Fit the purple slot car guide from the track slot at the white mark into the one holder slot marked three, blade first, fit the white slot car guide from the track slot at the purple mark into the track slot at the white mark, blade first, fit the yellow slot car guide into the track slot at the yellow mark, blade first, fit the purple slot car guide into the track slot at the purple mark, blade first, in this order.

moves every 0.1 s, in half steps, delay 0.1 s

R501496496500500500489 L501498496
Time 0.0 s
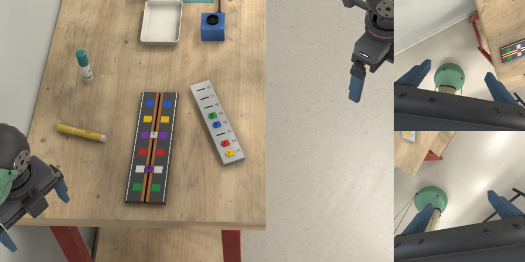C555 R562743447500600500565500576110e666632398 L412750380500600500565500576110e369707262

R490502497500504500500
R474508496502508501478
R454518495504512501500 L499496498
R439524494506518502488
R428528495506522502500
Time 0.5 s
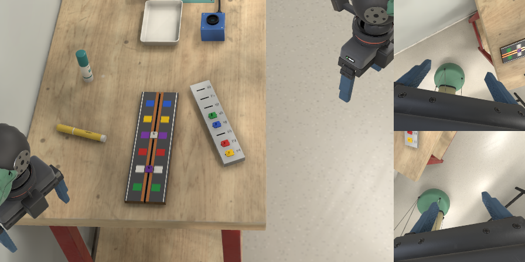C555 R554747446500600502572499569076e663638406 L412750380500600500565500576110e369707262

R428528495506522502500
R431528494506520502489
R447520495504514501500
R462514495502510501500
R471510493504508501500e489596536
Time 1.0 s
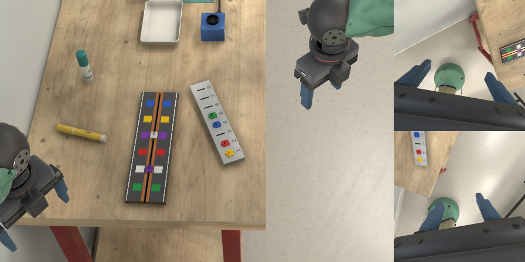C555 R538754446500600505582497557065e656659421 L412750380500600500565500576110e369707262

R473508492503508503500e486590531
R476508495501510502500e479552527
R473510498502510501489e462500528 L501498498
R466514496504510501500e433438530
R456516495504512501500e405392532
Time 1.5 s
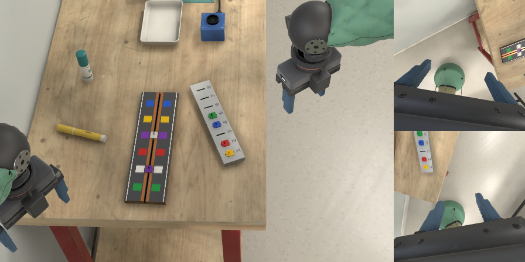C555 R531757446499600507586497551054e653669425 L412750380500600500565500576110e369707261

R450516493504514501500e388384531
R448518493504516501488e391416530
R439522494504518501500e383444534
R430528496505520504489e370458536
R420534495505524504500
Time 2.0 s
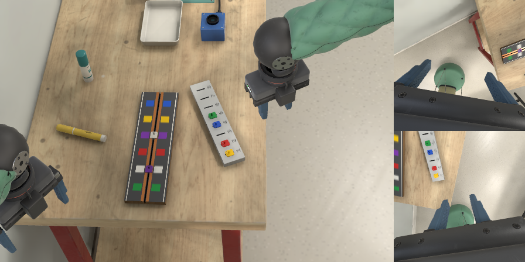C555 R514764445500599511593495535031e623645434 L411750380500600500565500576110e369707262

R412536495505526504489
R406538493508526502500
R406536493508526502495
R406536493508528502500
R406536493507528504500
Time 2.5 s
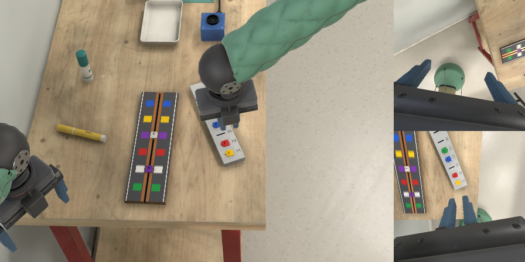C555 R490775445503599517599495511015e587640440 L411750380500600500565500576110e369707262

R407538495507528504500
R407538495507526504500
R407538495506526502500
R407536495506526502500e379546499
R414540495508526502500e405574509
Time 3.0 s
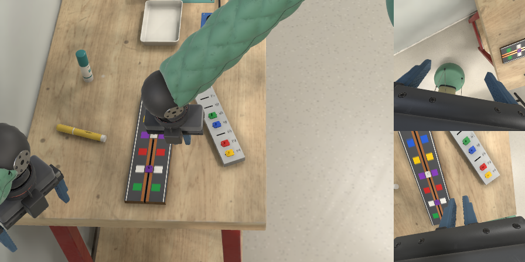C555 R464786444506598521599497486015e554645441 L412750380500600500565500576110e369707262

R430546496507524504500e410566502
R459536496505518504500e421534491
R484512497e453512490
hold
hold
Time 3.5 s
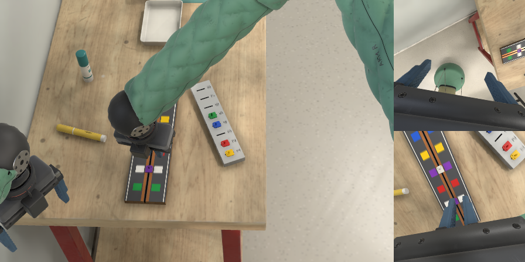C555 R454794444507597523596499473015e542651440 L411750380500600500565500576110e369707262

L501496496
hold
hold
R501496498
R501494496
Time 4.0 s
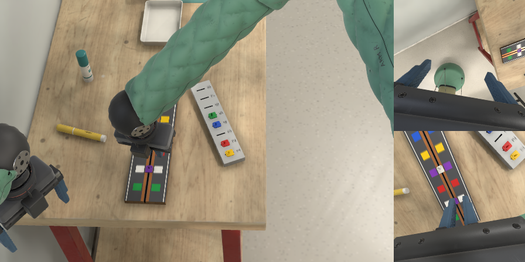C555 R454794444507597523596499474015e542651440 L411750380500600500565500576110e369707262

R502492494
hold
hold
hold
R501496498
Le499476504
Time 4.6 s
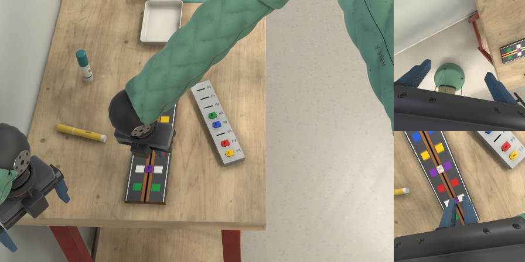C555 R455793443507597524596500474015e542651440 L412750380500600500565500576110e369707262

Le498446508
Le498430508
Le500432508
Re485516502 Le502434509
Le504434507
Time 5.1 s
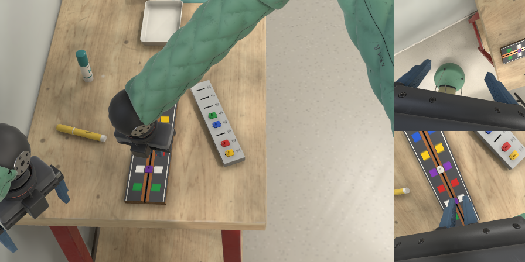C555 R455793443507597524596500474015e542651440 L412750380500600500565500576110e368689262

Le508436515
L501496498e510436515
Le512436516
Le515436519
Le517438520
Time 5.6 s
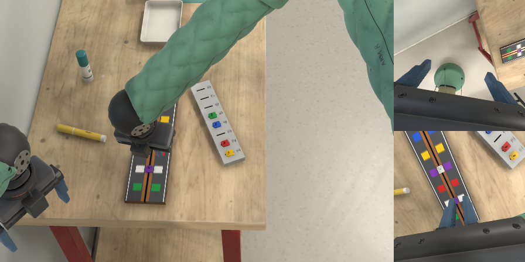C555 R454793443507597523596499474015e542651440 L412750380500600500565500576110e370669263

Le519442520
Le522442523
Le524442524
Le526444526
Le524456526
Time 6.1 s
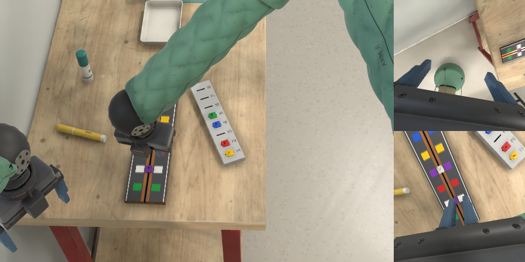C555 R455793443507597524596499474015e542651440 L412750380500600500565500576110e376651266

hold
hold
hold
hold
hold
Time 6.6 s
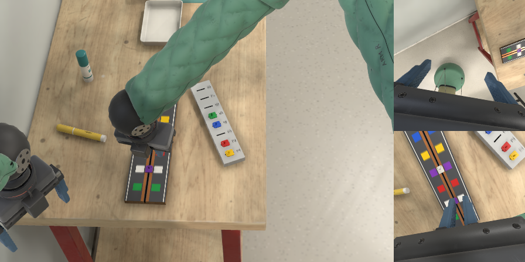C555 R454793443507597524596499474015e542651440 L412750380500600500565500576110e378647267

hold
L501498496
Re489516501 L501504496e500518513
Re492520500 L499510496e500524513
R501496496e494522498 L501514498e499532510
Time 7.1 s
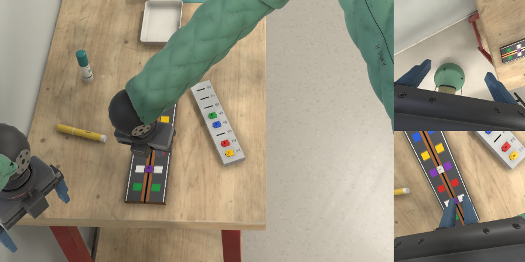C555 R455793443507597524596500474015e543651440 L412751380500600500565500576110e378648267

Re496522499 L501518498e499536510
R501494498e498524499 L501522496e498540512
Re498526499 L499526496e499544510
Re501530498 L501532496e499550510
Re501532498 L501534498e499552510
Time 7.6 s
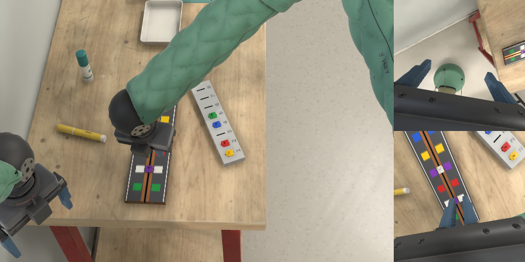C555 R455793443507597524596500474015e545653439 L412757380500600500565500576110e378653267

Re501532498 L501536498e498552512
Re501530498 L499540496e498554512
Re501532496 L501542496e498556512
Re501532496 L501540498e498558512
Re501534496 L501542498e498558512
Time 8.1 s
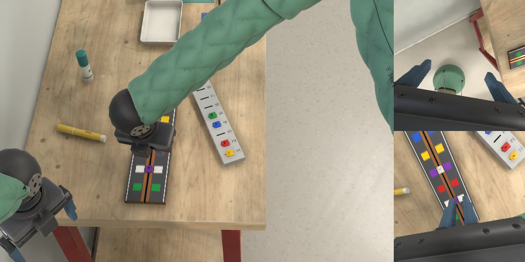C555 R455793443507597524596500474015e550659438 L412769380500600500565500576110e378666268

Re501534496 L499542496e499558510
Re503536497 L501544496e499558510
Re503536497 L501540496e499558510
Re501536496 L501536498e499556510
Re501538496 L501536498e500556508
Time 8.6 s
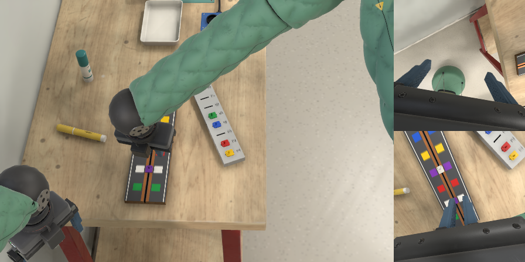C555 R455793444507597524596500474015e554664437 L412780380500600500565500576110e378675268

Re501538498 L501534498e500554508
Re497534497 L501530496e499548510
Re494530498 L499526496e499542510
R501498496e492526500 L499522496e499538510
Re489524501 L501518498e499534510
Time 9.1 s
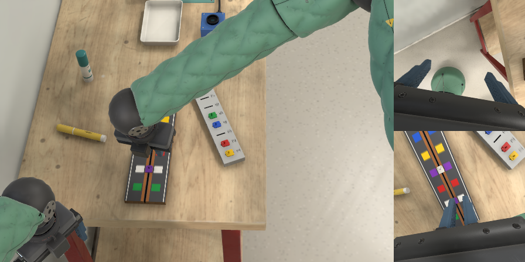C555 R455793443507597524596500474015e558671435 L412790380500600500565500576110e378687267

L501514498e498530512
L501508498e499524510
hold
hold
L501498496
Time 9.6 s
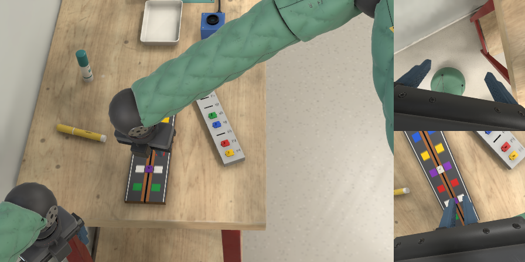C555 R455793443507597524596499474015e559672435 L412793380500600500565500576110e378689267

hold
hold
R492510498e481536515
R486522498500498500500e479554523
R484532499e469552520
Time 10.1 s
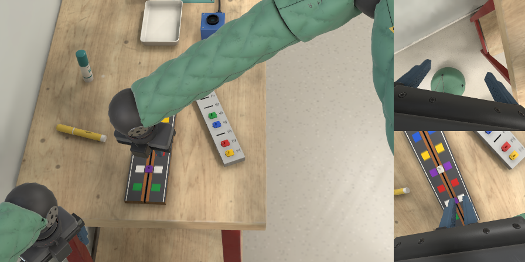C555 R454795443507597524597499474015e559677437 L412792380500600500565500576110e378689267

R482530499502498501500e460536509
R482524497
R488518497
R495506496502500501500
hold
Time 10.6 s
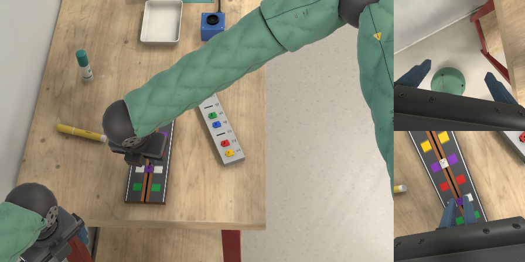C555 R450802444507597524597500475015e554681438 L412793380500600500565500576110e378689267

L501498498
hold
hold
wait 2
R499498498
hold
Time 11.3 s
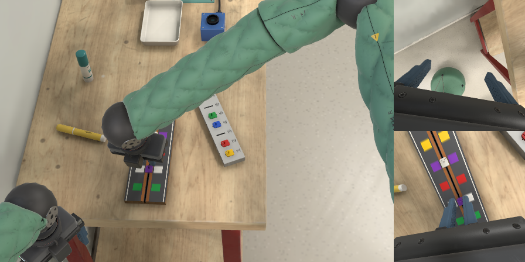C555 R450802444507597525597500475015e554681438 L412793380500600500565500576110e378689267

hold
R501496496
hold
R501500496
R501506496
R502512499
R502512499
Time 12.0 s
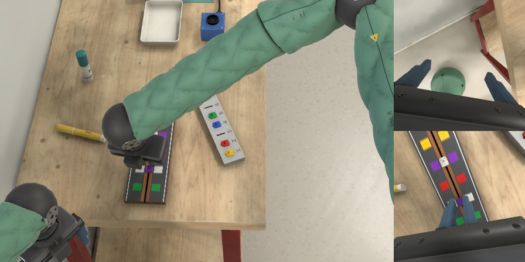C555 R450804443507597525597500475015e553681438 L412793380500600500565500576110e378689267

R501508498
R501504496
R501502496
hold
hold
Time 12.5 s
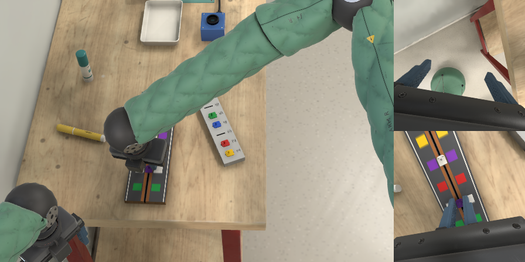C555 R450806443507597525597500475015e552682438 L412793380500600500565500576110e378689267

R501496498500500500485
hold
hold
hold
hold
R499490498
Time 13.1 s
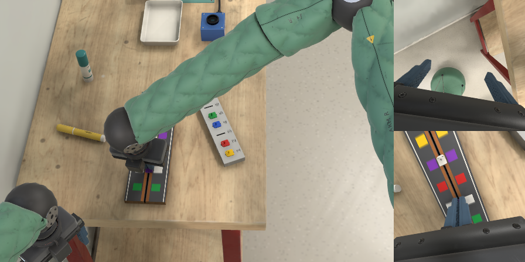C555 R450806443507597525597500475002e552682438 L412793380500600500565500576110e378689267

R499484498
R501478496
R501476496
R501476498
R501478498
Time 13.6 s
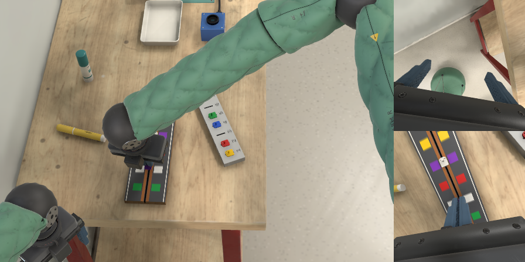C555 R450802443506597525597500475002e554680438 L412793380500600500565500576110e378689267

R501484498
hold
hold
hold
R508496500500488500500
R517494505500476500500
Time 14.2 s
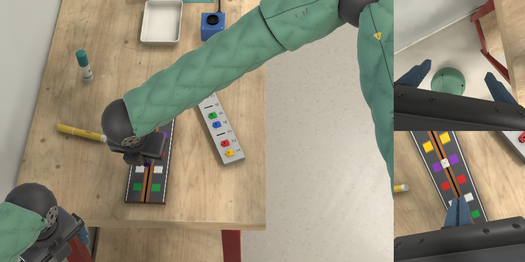C555 R450800444506597525597500476002e555679437 L412793380500600500565500576110e378689267

R524494509500466500500
R526494510500464500500
R526496510500462500500e533522514
R526498510500460500500e535524515
R528498510500460500500e536522513
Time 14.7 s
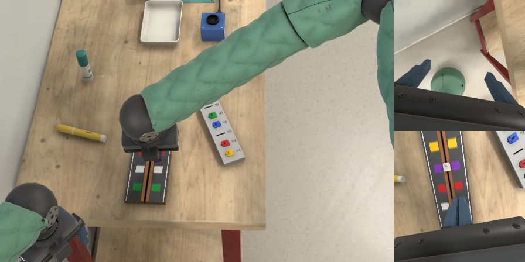C555 R456800446498597525600500507002e568681440 L412793380500600500565500576110e378689267

R528496510500462500500e536520511
R526496510500462500500e535522510
R526496510501462498500e537520509
R526496510500462500500
R528496510500462500500
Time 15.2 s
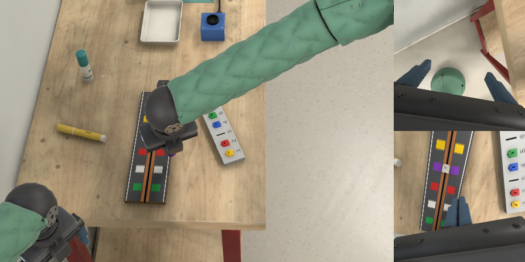C555 R463800450490597523591499542002e581685442 L412793380500600500565500576110e378689267

R528496512500462500500
R526496512500462500500
R526496510500462500500
R526496510500462500500
R526498510500462500500
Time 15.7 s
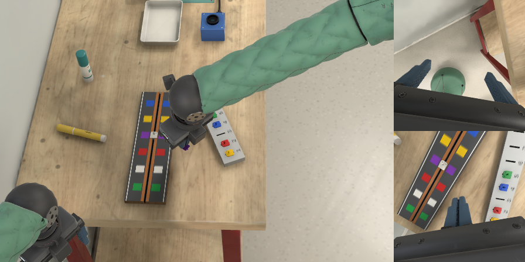C555 R469800453483597518573500568002e592689442 L412793380500600500565500576110e378689267

R528498510500460500500
R526496510500462500500
R526496510500462500500
R526496510500462500500e528530504
R526496510500462500500e526530504
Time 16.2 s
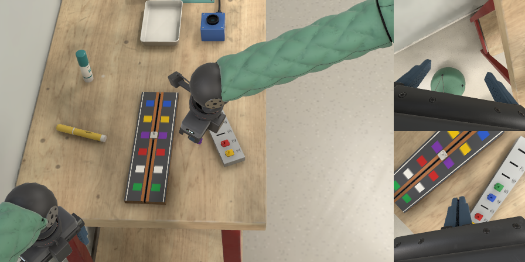C555 R477800457477597510542500591002e607696442 L412793380500600500565500576110e378689267

R528496510500462500500e522528502
R528496512500460500500e520526502
R526496512502460499500e510514501
R526496510502462499500e502496499
R525496507500464500500e501496498
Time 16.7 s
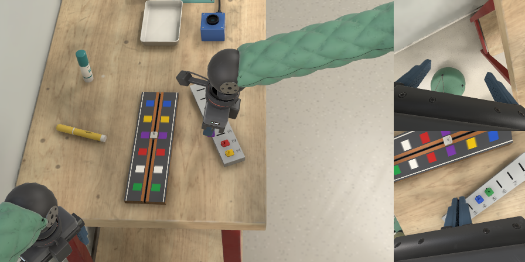C555 R484800460475597502507499600002e615700441 L412793380500600500565500576110e378689267

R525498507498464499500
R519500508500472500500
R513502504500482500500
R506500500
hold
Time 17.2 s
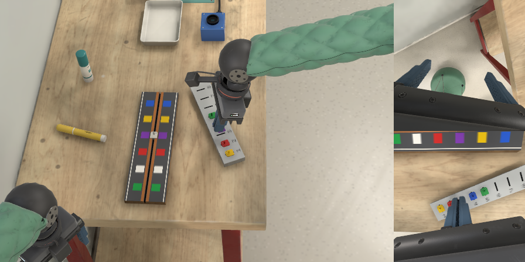C555 R488800463475597496483500599002e619702440 L412793380500600500565500576110e378689267

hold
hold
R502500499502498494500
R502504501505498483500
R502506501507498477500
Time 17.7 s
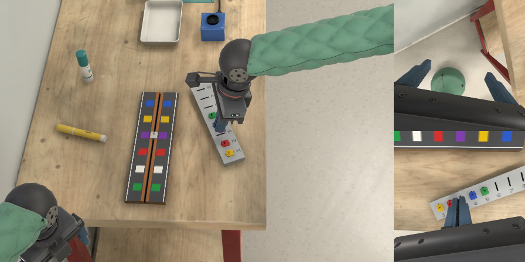C555 R489801463479598496482500598002e615700441 L412793380500600500565500576110e378689267

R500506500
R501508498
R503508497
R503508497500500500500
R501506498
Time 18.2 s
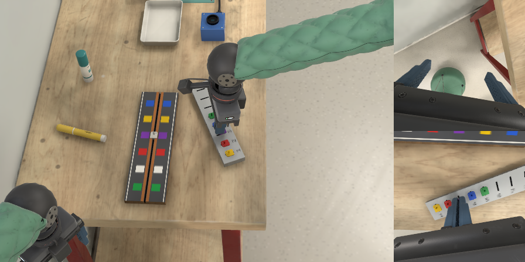C555 R489804463487599498481499598002e611698442 L412793380500600500565500576110e378689267

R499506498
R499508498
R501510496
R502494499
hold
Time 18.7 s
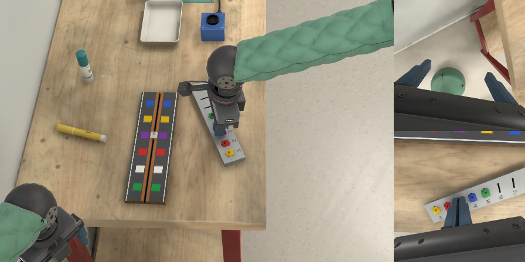C555 R488805463487599498481499598003e609698442 L411793380500600500565500576110e378690267

hold
hold
hold
hold
R501492496
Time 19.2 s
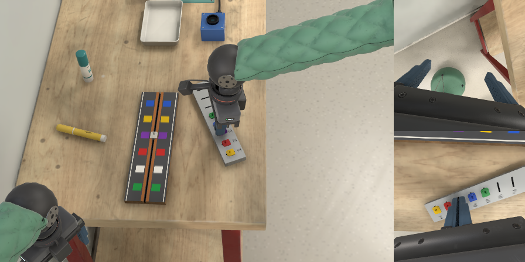C555 R489805464487599498481499598002e610698442 L412793380500600500565500576110e378689267

R501488496
R501486496
R501488496
hold
hold
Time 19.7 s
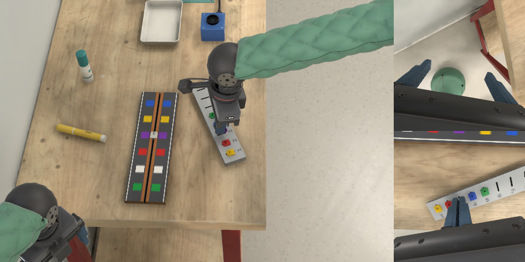C555 R489803463487599498481499598002e611697442 L412793380500600500565500576110e378689267

R501496498
hold
R501496498499500502500
R501494498497500510500
R501490498496498522500
R503490497495498532500
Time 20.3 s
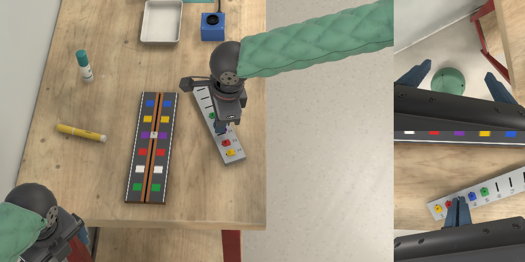C555 R488802463480598496481500598002e616700441 L411793380500600500565500576110e378689267

R503490497494498536500
R502488499492498533500e546540493
R501488498493500529500e527520493
R499492498497500518500
hold
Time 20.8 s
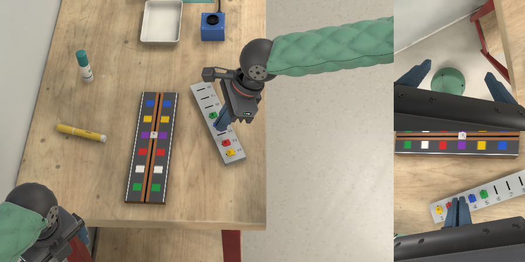C555 R489801464456589491480500598002e629709438 L412793380500600500565500576110e378690267

hold
R501496498
hold
L501496496
R501498496
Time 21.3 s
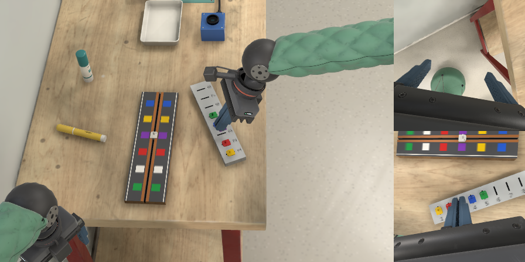C555 R489801464455589491480500598002e630709438 L412793380500600500565500576110e378690267

R502502494
R502506494
R501508496
R501508498
R501506498
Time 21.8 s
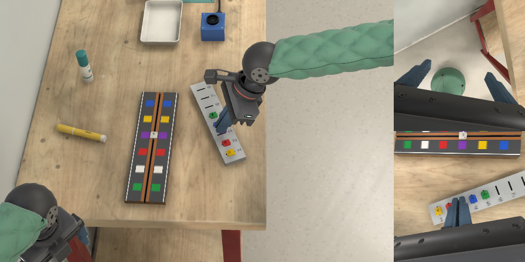C555 R489803463455589491480500598002e629710438 L412793380500600500565500576110e378690267

R501506496
R501506496
R501506496
R501506496
R501502496
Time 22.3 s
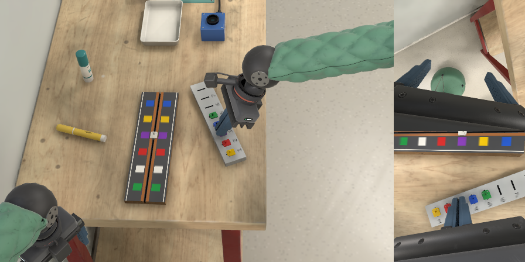C555 R489805463455589491480500598002e628710439 L412793380500600500565500576110e378690267

hold
hold
R501498496500500500510
R501496496500500500512
hold
R499492498
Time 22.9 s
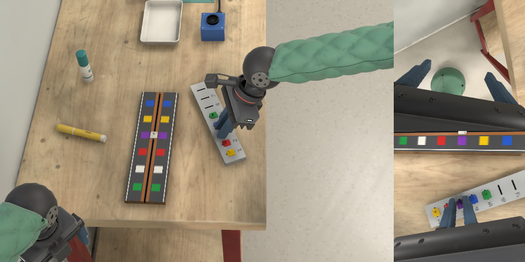C555 R489806463455589491480500598014e628710439 L412793380500600500565500576110e378690267

R494482498500502500500
R488474498501508498500
R480472498499518498500
R473476498497528495500
R471484500497534495500
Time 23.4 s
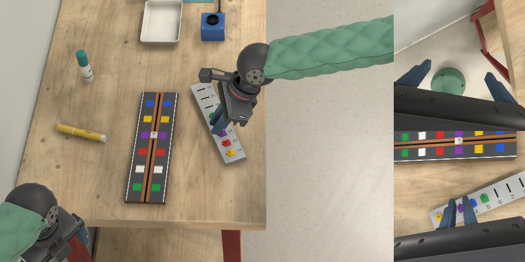C555 R485801464455589494488501599014e626707439 L412793380500600500565500576110e378690267

R466488500498538493500
R465492500498538493500
R465496500497536495500
R464496502497536495500
R464496502498538493500
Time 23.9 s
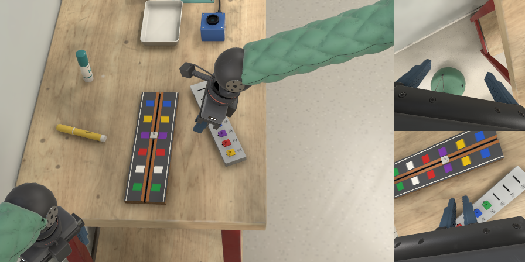C555 R475800465461592507525504597014e609692440 L412793380500600500565500576110e378690267

R463496499498538493500e411464505
R463496499497538495500
R465496500497538495500
R463494499498538493500
R465496500498538493500
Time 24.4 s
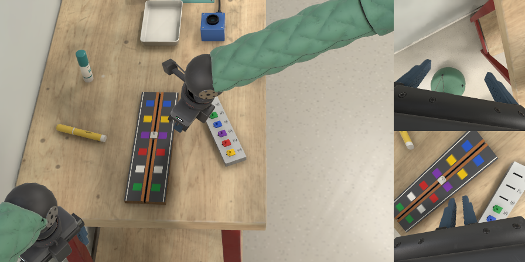C555 R466800465469594515554504584014e593683440 L412793380500600500565500576110e378690267

R463496499497538495500
R464496502497536495500
R465496500498536493500
R465498500498536493500e422510502
R465500500497536495500e435530510
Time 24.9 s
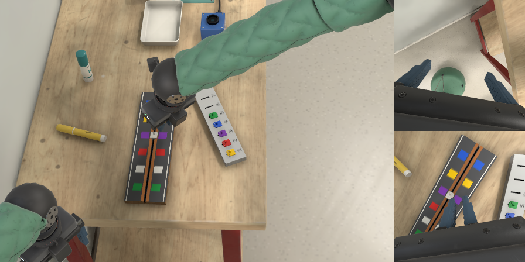C555 R455800466483596522581502558014e570676437 L412793380500600500565500576110e378689267

R473504500499530496500e443532510
R479504500499522498500
R488502498501512498500
R497498495
hold
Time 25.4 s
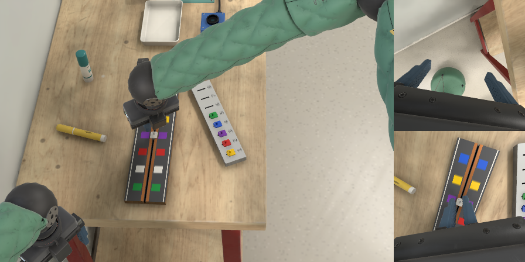C555 R451802467489597523590500543014e563678438 L412793380500600500565500576110e378689267

hold
hold
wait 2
R502496499
R502496499
hold
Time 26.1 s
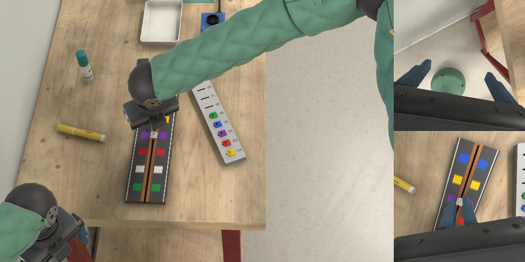C555 R451802467489597523590500544014e563678438 L412793380500600500565500576110e378689267

hold
R499504496
R497512495500502500500
R499514496
R499510496
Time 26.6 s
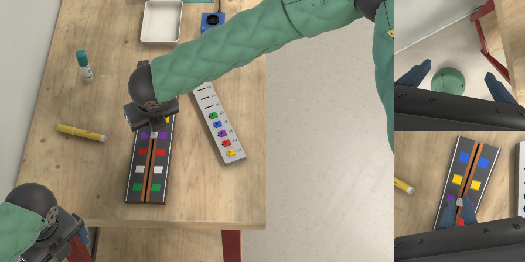C555 R451804466489597523590500543014e561679438 L412793380500600500565500576110e378689267

R501506496
R501504498
R501500498
hold
R501496496500500500485
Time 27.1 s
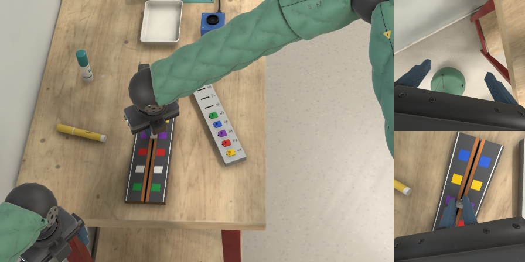C555 R450806466489597523590500543014e561680438 L412793380500600500565500576110e378689267

hold
hold
hold
hold
R501492498
R501486498
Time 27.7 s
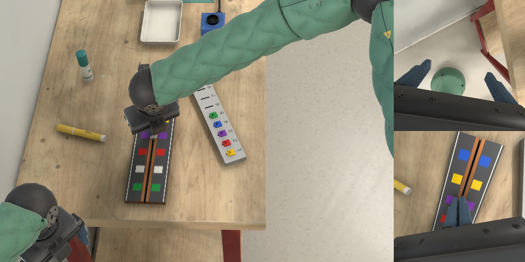C555 R451806466489597523590500543002e561680438 L412793380500600500565500576110e378689267

R501478498
R501474496
R501474496
R501478498
R501484498
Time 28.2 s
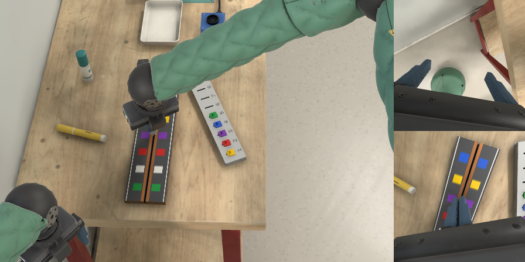C555 R451801466489597523590500543002e563677438 L412793380500600500565500576110e378689267

hold
hold
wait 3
R499494496
hold
hold
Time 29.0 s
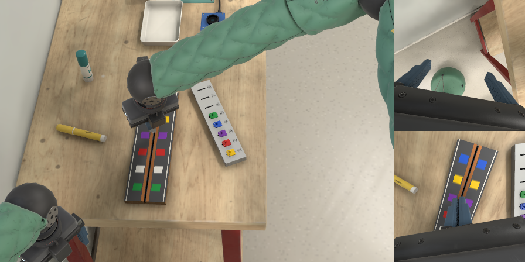C555 R450800466489597523590500543002e563677437 L412793380500600500565500576110e378689267

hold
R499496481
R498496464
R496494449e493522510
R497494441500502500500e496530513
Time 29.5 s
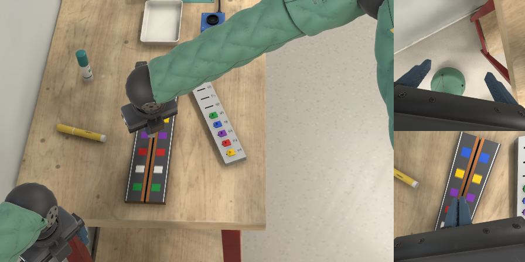C555 R450800460489597523590500543002e563677437 L412793380500600500565500576110e378689267

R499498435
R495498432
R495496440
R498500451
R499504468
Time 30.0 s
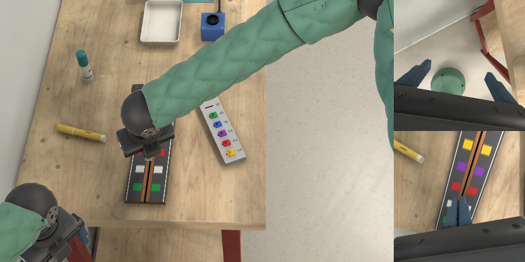C555 R449800446489597523591500542002e561676437 L412793380500600500565500576110e378689267

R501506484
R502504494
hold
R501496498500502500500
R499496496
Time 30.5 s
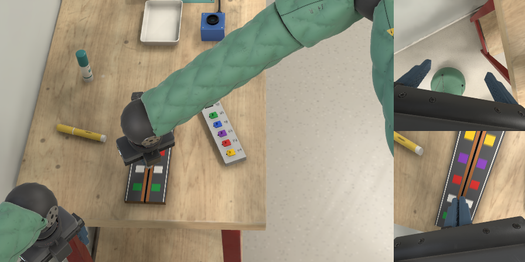C555 R449802444489597523591500542002e560676436 L412793380500600500565500576110e378689267

hold
hold
R500500500498500499500
R500506500
R498508499498500499500
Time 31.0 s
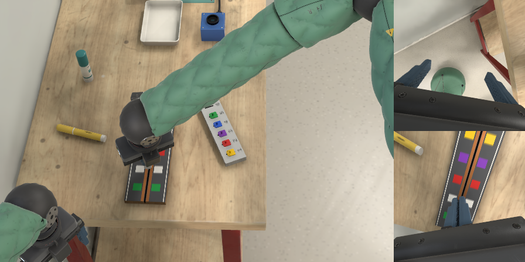C555 R449802444490597522591500541002e559676436 L412793380500600500565500576110e378689267

R499508498
R501506498
R501508496
R501508496
R501508496
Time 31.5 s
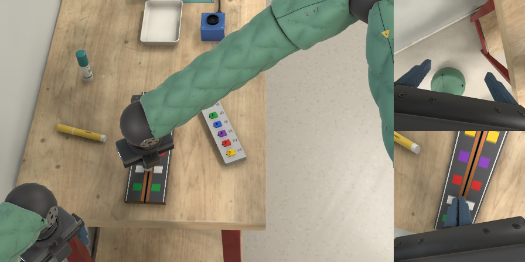C555 R448805444490597522591500541002e558678437 L412793380500600500565500576110e378689267

R501506498
R501506498
hold
R501496498
hold
hold
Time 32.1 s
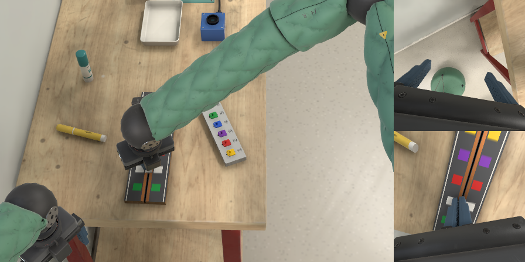C555 R448806444490597522591500541002e557678437 L412793380500600500565500576110e378690267

R501496496
hold
hold
R501496498500500500510
R501496498500500500507
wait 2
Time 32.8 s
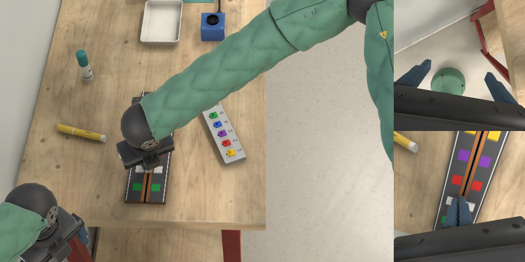C555 R448806444490597521591500541009e558678437 L412793380500600500565500576110e378689267

R501496496500500500506
hold
hold
hold
R501492498
R501478498500496500500
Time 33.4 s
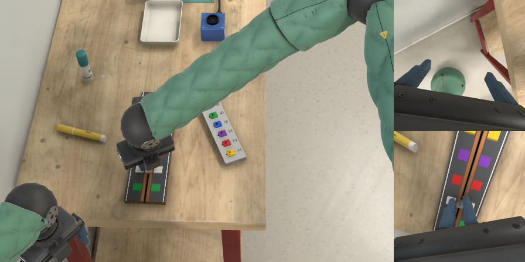C555 R449806444490597521591500541015e558678437 L412793380500600500565500576110e378689267

R505468497502490501500
R513468498502478501500
R523478501500470500500
R532484503500464500500
R537492503500462500500
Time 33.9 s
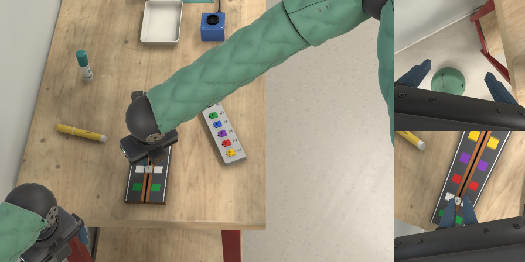C555 R452801444486597520582501557015e568677438 L412793380500600500565500576110e378689267

R539496503500464500500
R539496501500464500500
R537496501500462500500
R537496501502464501500
R539496501502464501500
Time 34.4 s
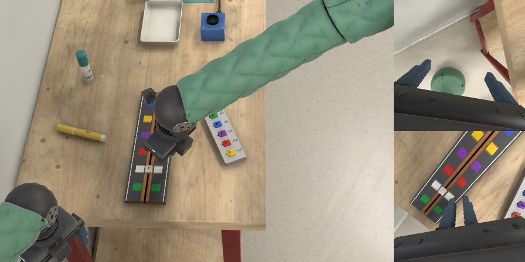C555 R462800445480597514558501581015e584682440 L412793380500600500565500576110e378690267

R539496501500464500500
R539498503500462500500
R539498503500462500500
R539496503500462500500
R539496503500464500500
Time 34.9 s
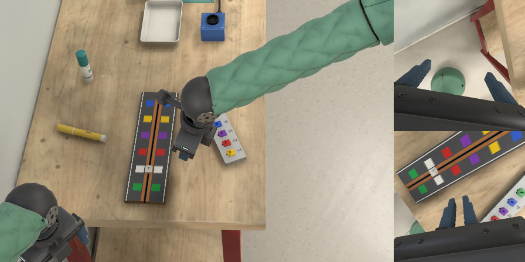C555 R472800447476597507528501596015e600688441 L412793380500600500565500576110e378690267

R539496501500464500500
R539498501500464500500e543538504
R539498501500462500500
R539498503500464500500
R537496503500464500500
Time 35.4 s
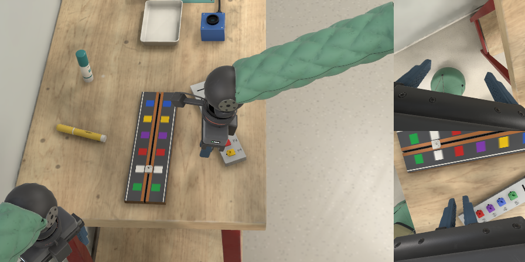C555 R481800448475597499497501600015e612696441 L412793380500600500565500576110e378690267

R539496503502464501500
R537498501502464501500
R535500500500466500500
R527502502500474500500
R518502501500482500500
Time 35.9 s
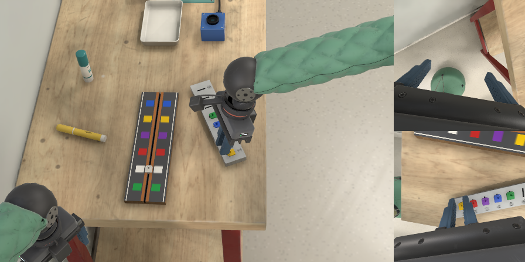C555 R491801449476597491466500594015e623703439 L412793380500600500565500576110e378690267

R509500498
hold
hold
R501504498
R502510499
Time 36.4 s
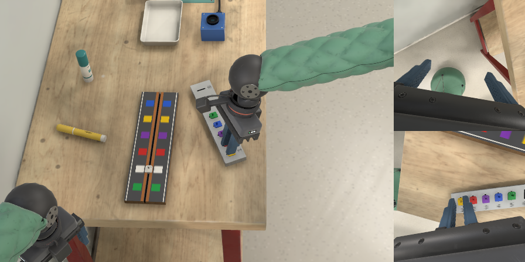C555 R493801449476597489458500591015e625705439 L412793380500600500565500576110e378690267

R502514499
R501510498
R501508498
R501504496
R501502496
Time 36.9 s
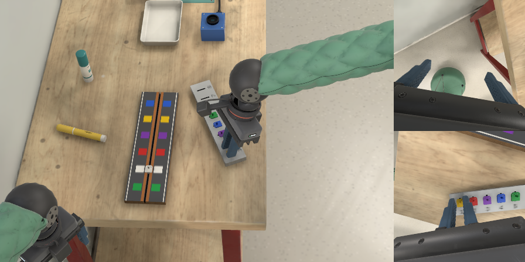C555 R494805450476597489458500591015e624705439 L412793380500600500565500576110e378690267

hold
R501496498
R501496498500500500485
hold
hold
hold
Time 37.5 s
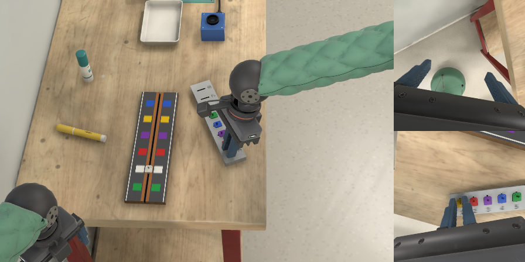C555 R493806450476597489458500591002e624705440 L412793380500600500565500576110e378690267

R501494496
R501490496
R501484496
R501480498
R501476498
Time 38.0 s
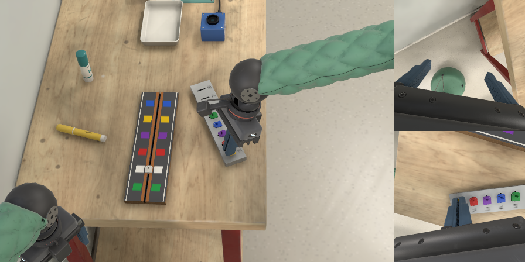C555 R493804450476597489458500591002e624705439 L412793380500600500565500576110e378690267

R501474498
R501476496
R501484496
hold
hold
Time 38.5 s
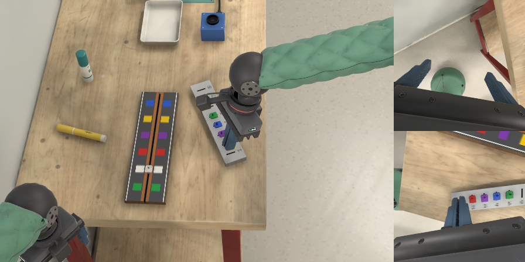C555 R494800450476597489458500591002e625704439 L412793380500600500565500576110e378690267

hold
R491496503500512500500e477496508
R483496509500524500500e468490509
R475496513502534499500e459482511
R475496515502536501500e455478510
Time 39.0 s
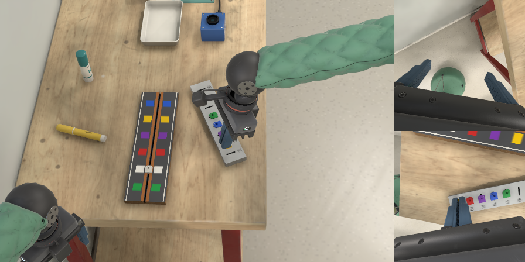C555 R490800452475597493472500596002e622703439 L412793380500600500565500576110e378690267

R472496517500538500500e451478510
R474496517500538500500
R472496517502540501500
R473496515502538501500
R472494517502538501500
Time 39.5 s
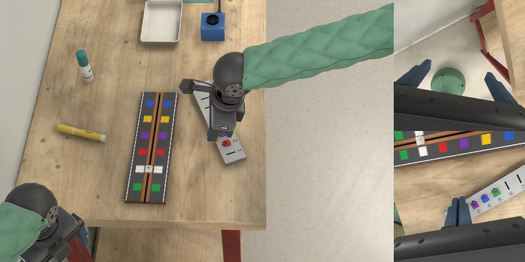C555 R483800457474597502507500600002e613696441 L412793380500600500565500576110e378690267

R472496517500538500500
R472496517500538500500
R474496517500540500500
R475496515502540501500
R473496515502538501500
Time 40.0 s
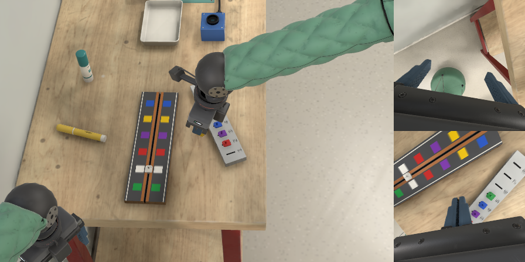C555 R475800462477597511542500591002e601689441 L412793380500600500565500576110e378690267

R472496517500538500500
R472496517500538500500
R472496517502538501500e438494505
R472494517502538501500e436494504
R474496517500538500500
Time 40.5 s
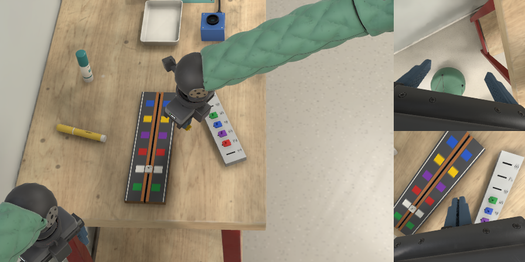C555 R468800467482597519571500571002e588685441 L412793380500600500565500576110e378690267

R473496515500538500500
R473496515502538501500
R472494517502538501500
R474496517500538500500
R472496517500540500500
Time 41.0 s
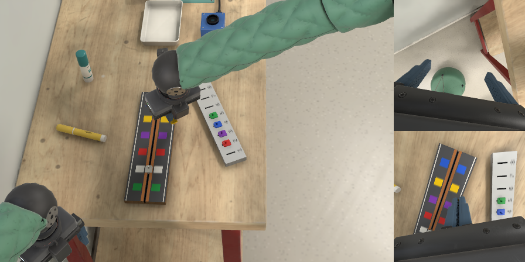C555 R461800472488597523589500545002e577681440 L412793380500600500565500576110e378690267

R472496517502538501500
R472496517502538501500
R475498515500536500500
R475498513500536500500
R483502509502528501500
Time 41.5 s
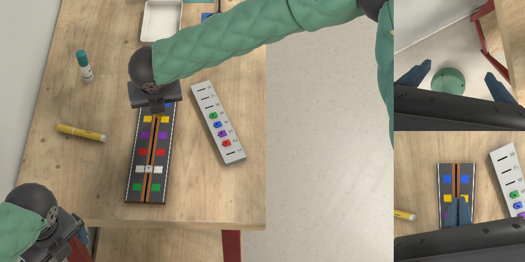C555 R453800477498597526600500509002e561679438 L412793380500600500565500576110e378689267

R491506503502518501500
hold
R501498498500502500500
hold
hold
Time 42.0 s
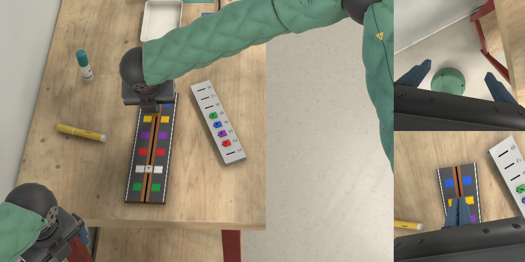C555 R452801478500596526600500500002e558680438 L412793380500600500565500576110e378689267

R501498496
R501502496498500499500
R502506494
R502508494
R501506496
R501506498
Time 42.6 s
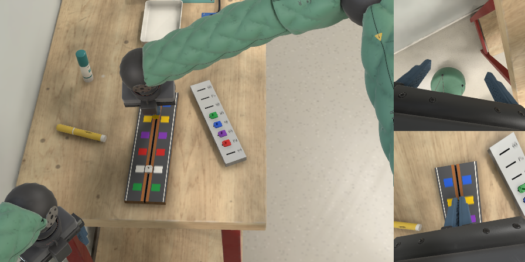C555 R452803478500597525600500500002e557681438 L412793380500600500565500576110e378689267

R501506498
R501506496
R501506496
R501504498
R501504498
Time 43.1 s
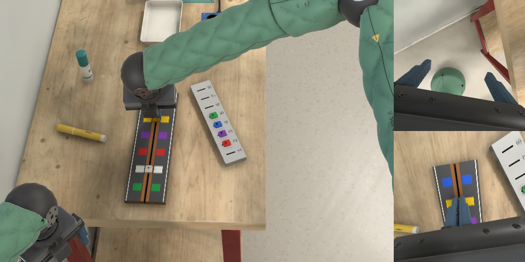C555 R452806478500597525600500500002e556682439 L412793380500600500565500576110e378689267

hold
hold
hold
R501498496500500500510
R501498496500500500513
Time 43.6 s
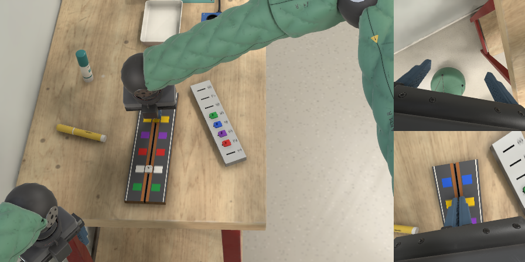C555 R452806478500597525600500501005e556682439 L412793380500600500565500576110e378690267

hold
R502494499
R502480499500498500500
R503470497500492500500
R506468493500480500500
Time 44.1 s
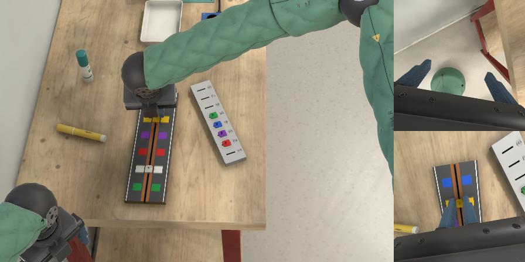C555 R452804478499597525600500503015e558681439 L412793380500600500565500576110e378689267

R513474491500470500500
R520482489500464500500
R527488487500462500500
R529492486500460500500
R529494486500462500500
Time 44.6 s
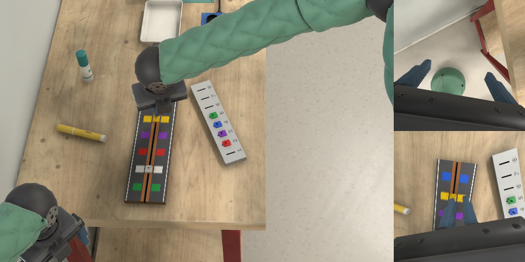C555 R457800476492597524595500531015e567681440 L412793380500600500565500576110e378689267

R529496486500462500500
R528496483500460500500
R527496485500460500500
R529496486500460500500
R529496486500462500500
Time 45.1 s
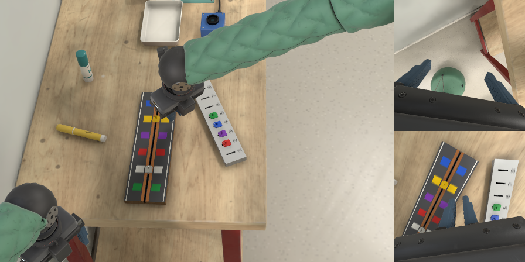C555 R465800472484597519576500565015e584685441 L412793380500600500565500576110e378690267

R530498484500462500500
R529496486500462500500
R529496486500460500500
R529496486500460500500
R529496486500462500500
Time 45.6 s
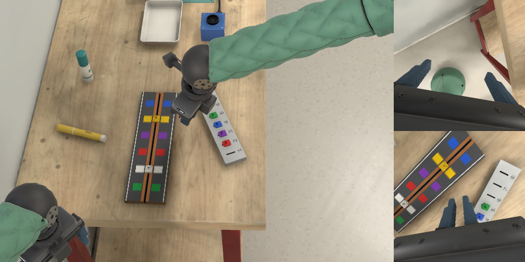C555 R473800469478597512548500588015e598690442 L412793380500600500565500576110e378690267

R529496486500462500500
R529496486500462500500
R529498486500460500500
R527496485500460500500e525538506
R529498486500462500500e526534504
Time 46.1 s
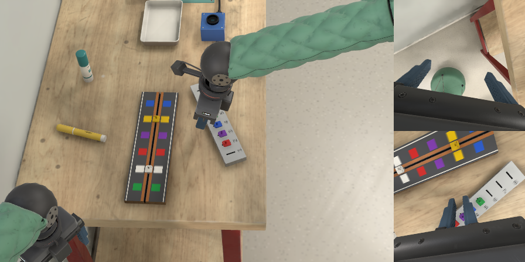C555 R480800466475597504514500599015e609697442 L412793380500600500565500576110e378690267

R532498484500462500500
R528498483500460500500
R527498485500462500500
R524502488498470499500
R519502491500476500500
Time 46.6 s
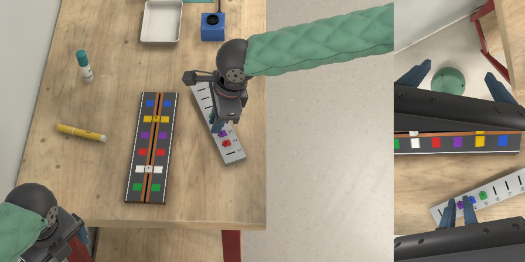C555 R487801463475597495480500598015e618703441 L412793380500600500565500576110e378690267

hold
R503498497500496500500
hold
R501496496
R501496496
R502502499
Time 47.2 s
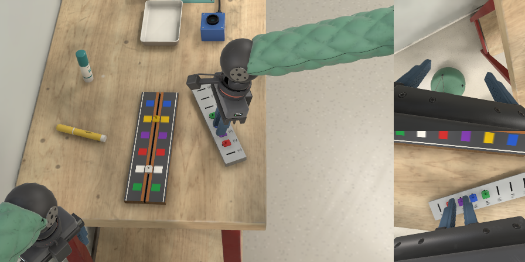C555 R489801463475597493475500597015e619704441 L412793380500600500565500576110e378690267

R502510501e477492506
R502512501e469484505
R501510498e469482505
R501508496e475490505
R501504496
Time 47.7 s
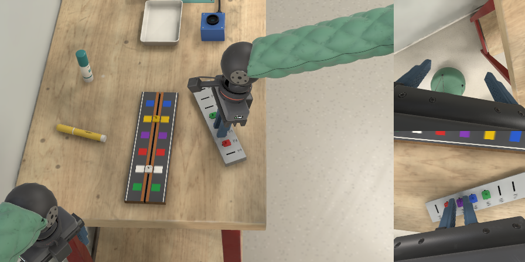C555 R489805463475597493475500597015e617701441 L411793380500600500565500576110e378690267

hold
hold
R501496498500500500485
hold
hold
hold
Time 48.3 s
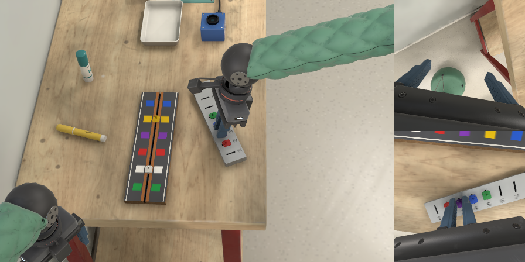C555 R489805463475597493475500597002e617701441 L412793380500600500565500576110e378690267

R501494496
R501490496
R501482496
R501476496
R501474498
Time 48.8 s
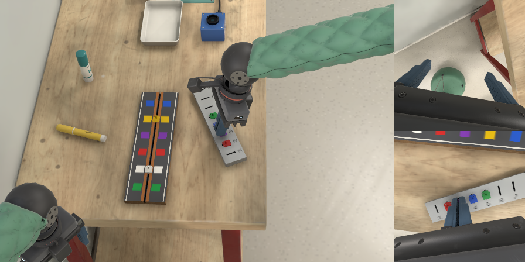C555 R489804463475597493475500597002e618701440 L412793380500600500565500576110e378690267

R501474498
R501480498
hold
R501494498
hold
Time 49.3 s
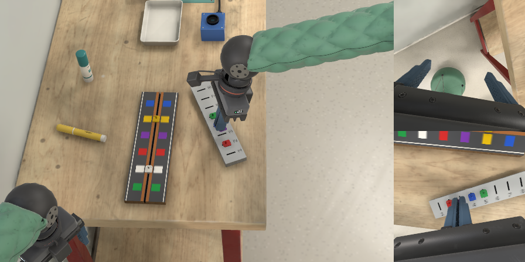C555 R489800463475597493475501597002e618700440 L412793380500600500565500576110e378690267

hold
R492496498502512501500
R486496498502524501500
R480494498500532500500
R477496499500538500500
R475496499500538500500
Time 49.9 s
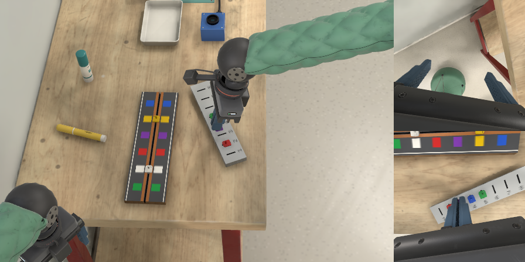C555 R486800463474597497489500599002e616697440 L412793380500600500565500576110e378690267

R475496499500538500500
R475496499502538501500
R475496499502540501500
R475496499500538500500
R475496499500538500500
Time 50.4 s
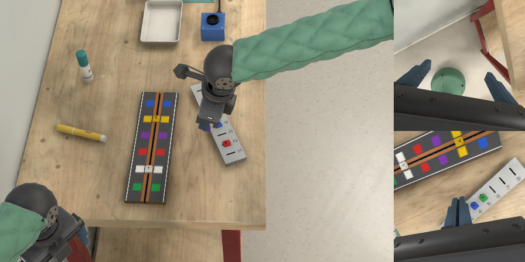C555 R479800464475597508528500596002e603688440 L412793380500600500565500576110e378690267

R475496499500538500500
R475496499500538500500e441482503
R475496501500540500500e434486503
R477496501500540500500e435484501
R475494499502538501500e432482498
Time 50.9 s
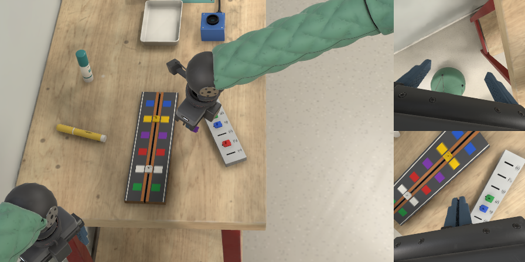C555 R472800465479597515560500580002e591681439 L412793380500600500565500576110e378690267

R475494499502538501500e434486499
R475496499500540500500
R475496499500540500500
R475496499500538500500
R477496501500538500500
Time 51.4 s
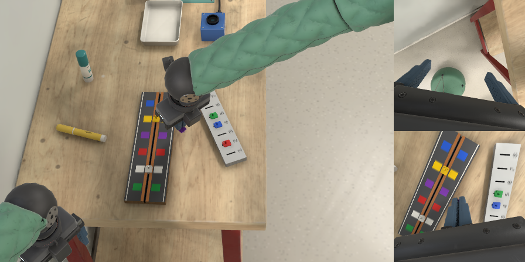C555 R465799465486597522584500554002e578675438 L412793380500600500565500576110e378690267

R475496501500538500500e437506500
R475496499502538501500e451526510
R475496499502538501500e451528510
R477496499500538500500e441516503
R475496501500538500500e434508497
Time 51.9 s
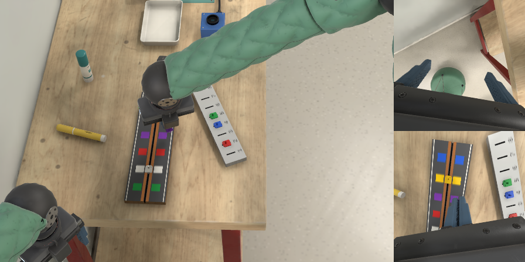C555 R459800466494597526598500522002e567676438 L412793380500600500565500576110e378690267

R475496499500538500500e444522504
R475498499502538501500e455538512
R479500500502536501500e455536510
R485504500500528500500
R492504498500518500500
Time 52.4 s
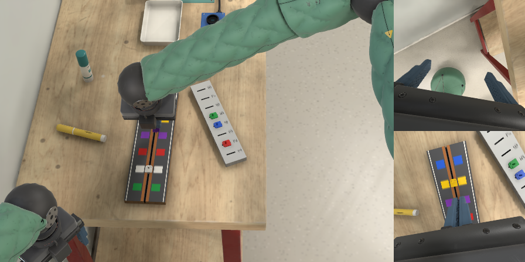C555 R452800467503596526599500488002e558680438 L412793380500600500565500576110e378690267

hold
hold
R501496498500500500500
hold
hold
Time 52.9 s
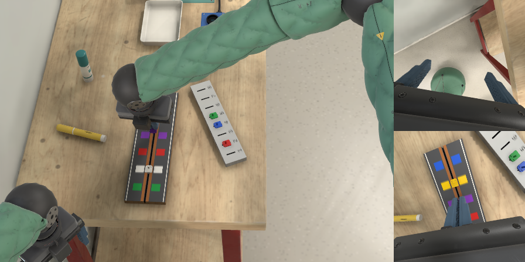C555 R452801467505597526598500482002e557680438 L412793380500600500565500576110e378689267

R499500496498502499500
R499504496
R499508496498502499500
R499508496
R501508498
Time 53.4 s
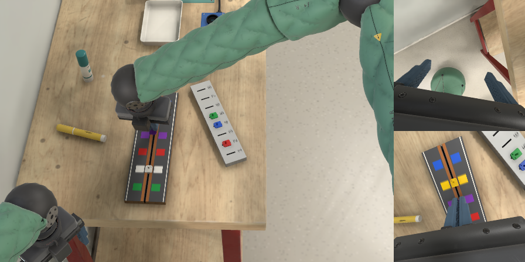C555 R451803467505597524598499481002e556681438 L412793380500600500565500576110e378690267

R501506498
R501506496
R501506496
R501506498
R501504498
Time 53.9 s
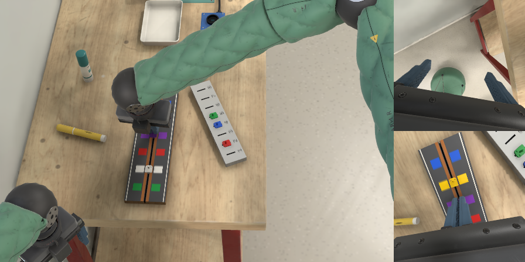C555 R451805467505597524598499481002e555682439 L412793380500600500565500576110e378690267

hold
hold
R501498498500500500510
R501498498500502500512
hold
R501496498500500500500
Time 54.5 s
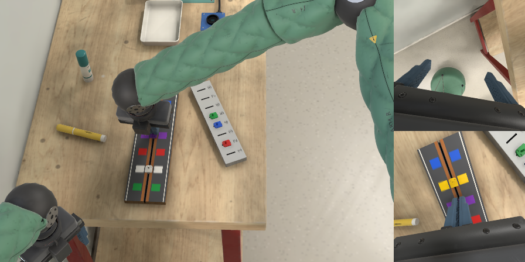C555 R451806467505597524598499480014e554683439 L412793380500600500565500576110e378690267

hold
R501492496
R501480496
R501466496500500500530
R498448491
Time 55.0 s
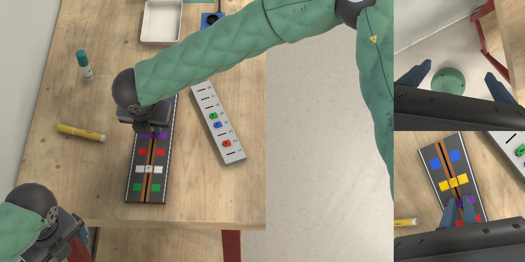C555 R451804467505597524598499481014e556681438 L412793380500600500565500576110e378690267

R498436485
R496430480
R495432475
R494440477
R496456484
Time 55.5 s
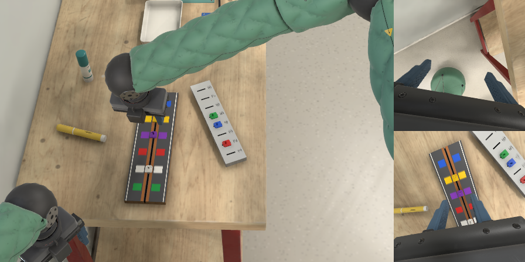C555 R450788463505597524598500481044e559673435 L412793380500600500565500576110e378690267

R499476489
hold
hold
R501496498
hold
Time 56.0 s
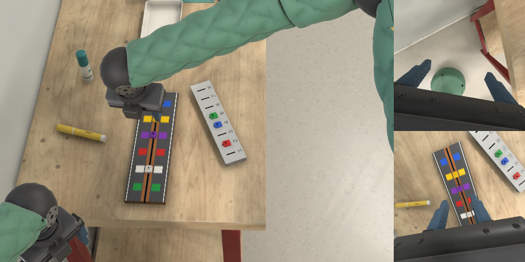C555 R450784461505597524598499481044e560672434 L412793380500600500565500576110e378690267

hold
hold
hold
hold
hold
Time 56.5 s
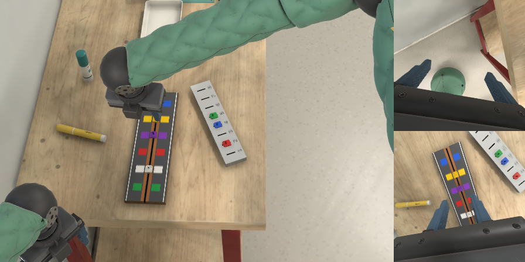C555 R450784461505597524598499481044e560672434 L412793380500600500565500576110e378690267

hold
hold
hold
hold
hold
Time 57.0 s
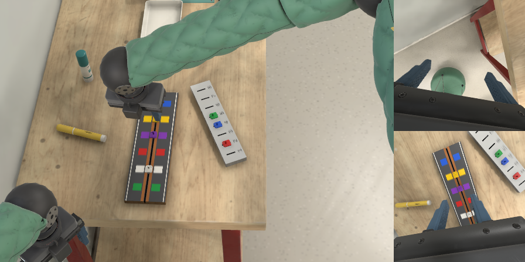C555 R450784461505597524598499481044e560672434 L412793380500600500565500576110e378690267

done
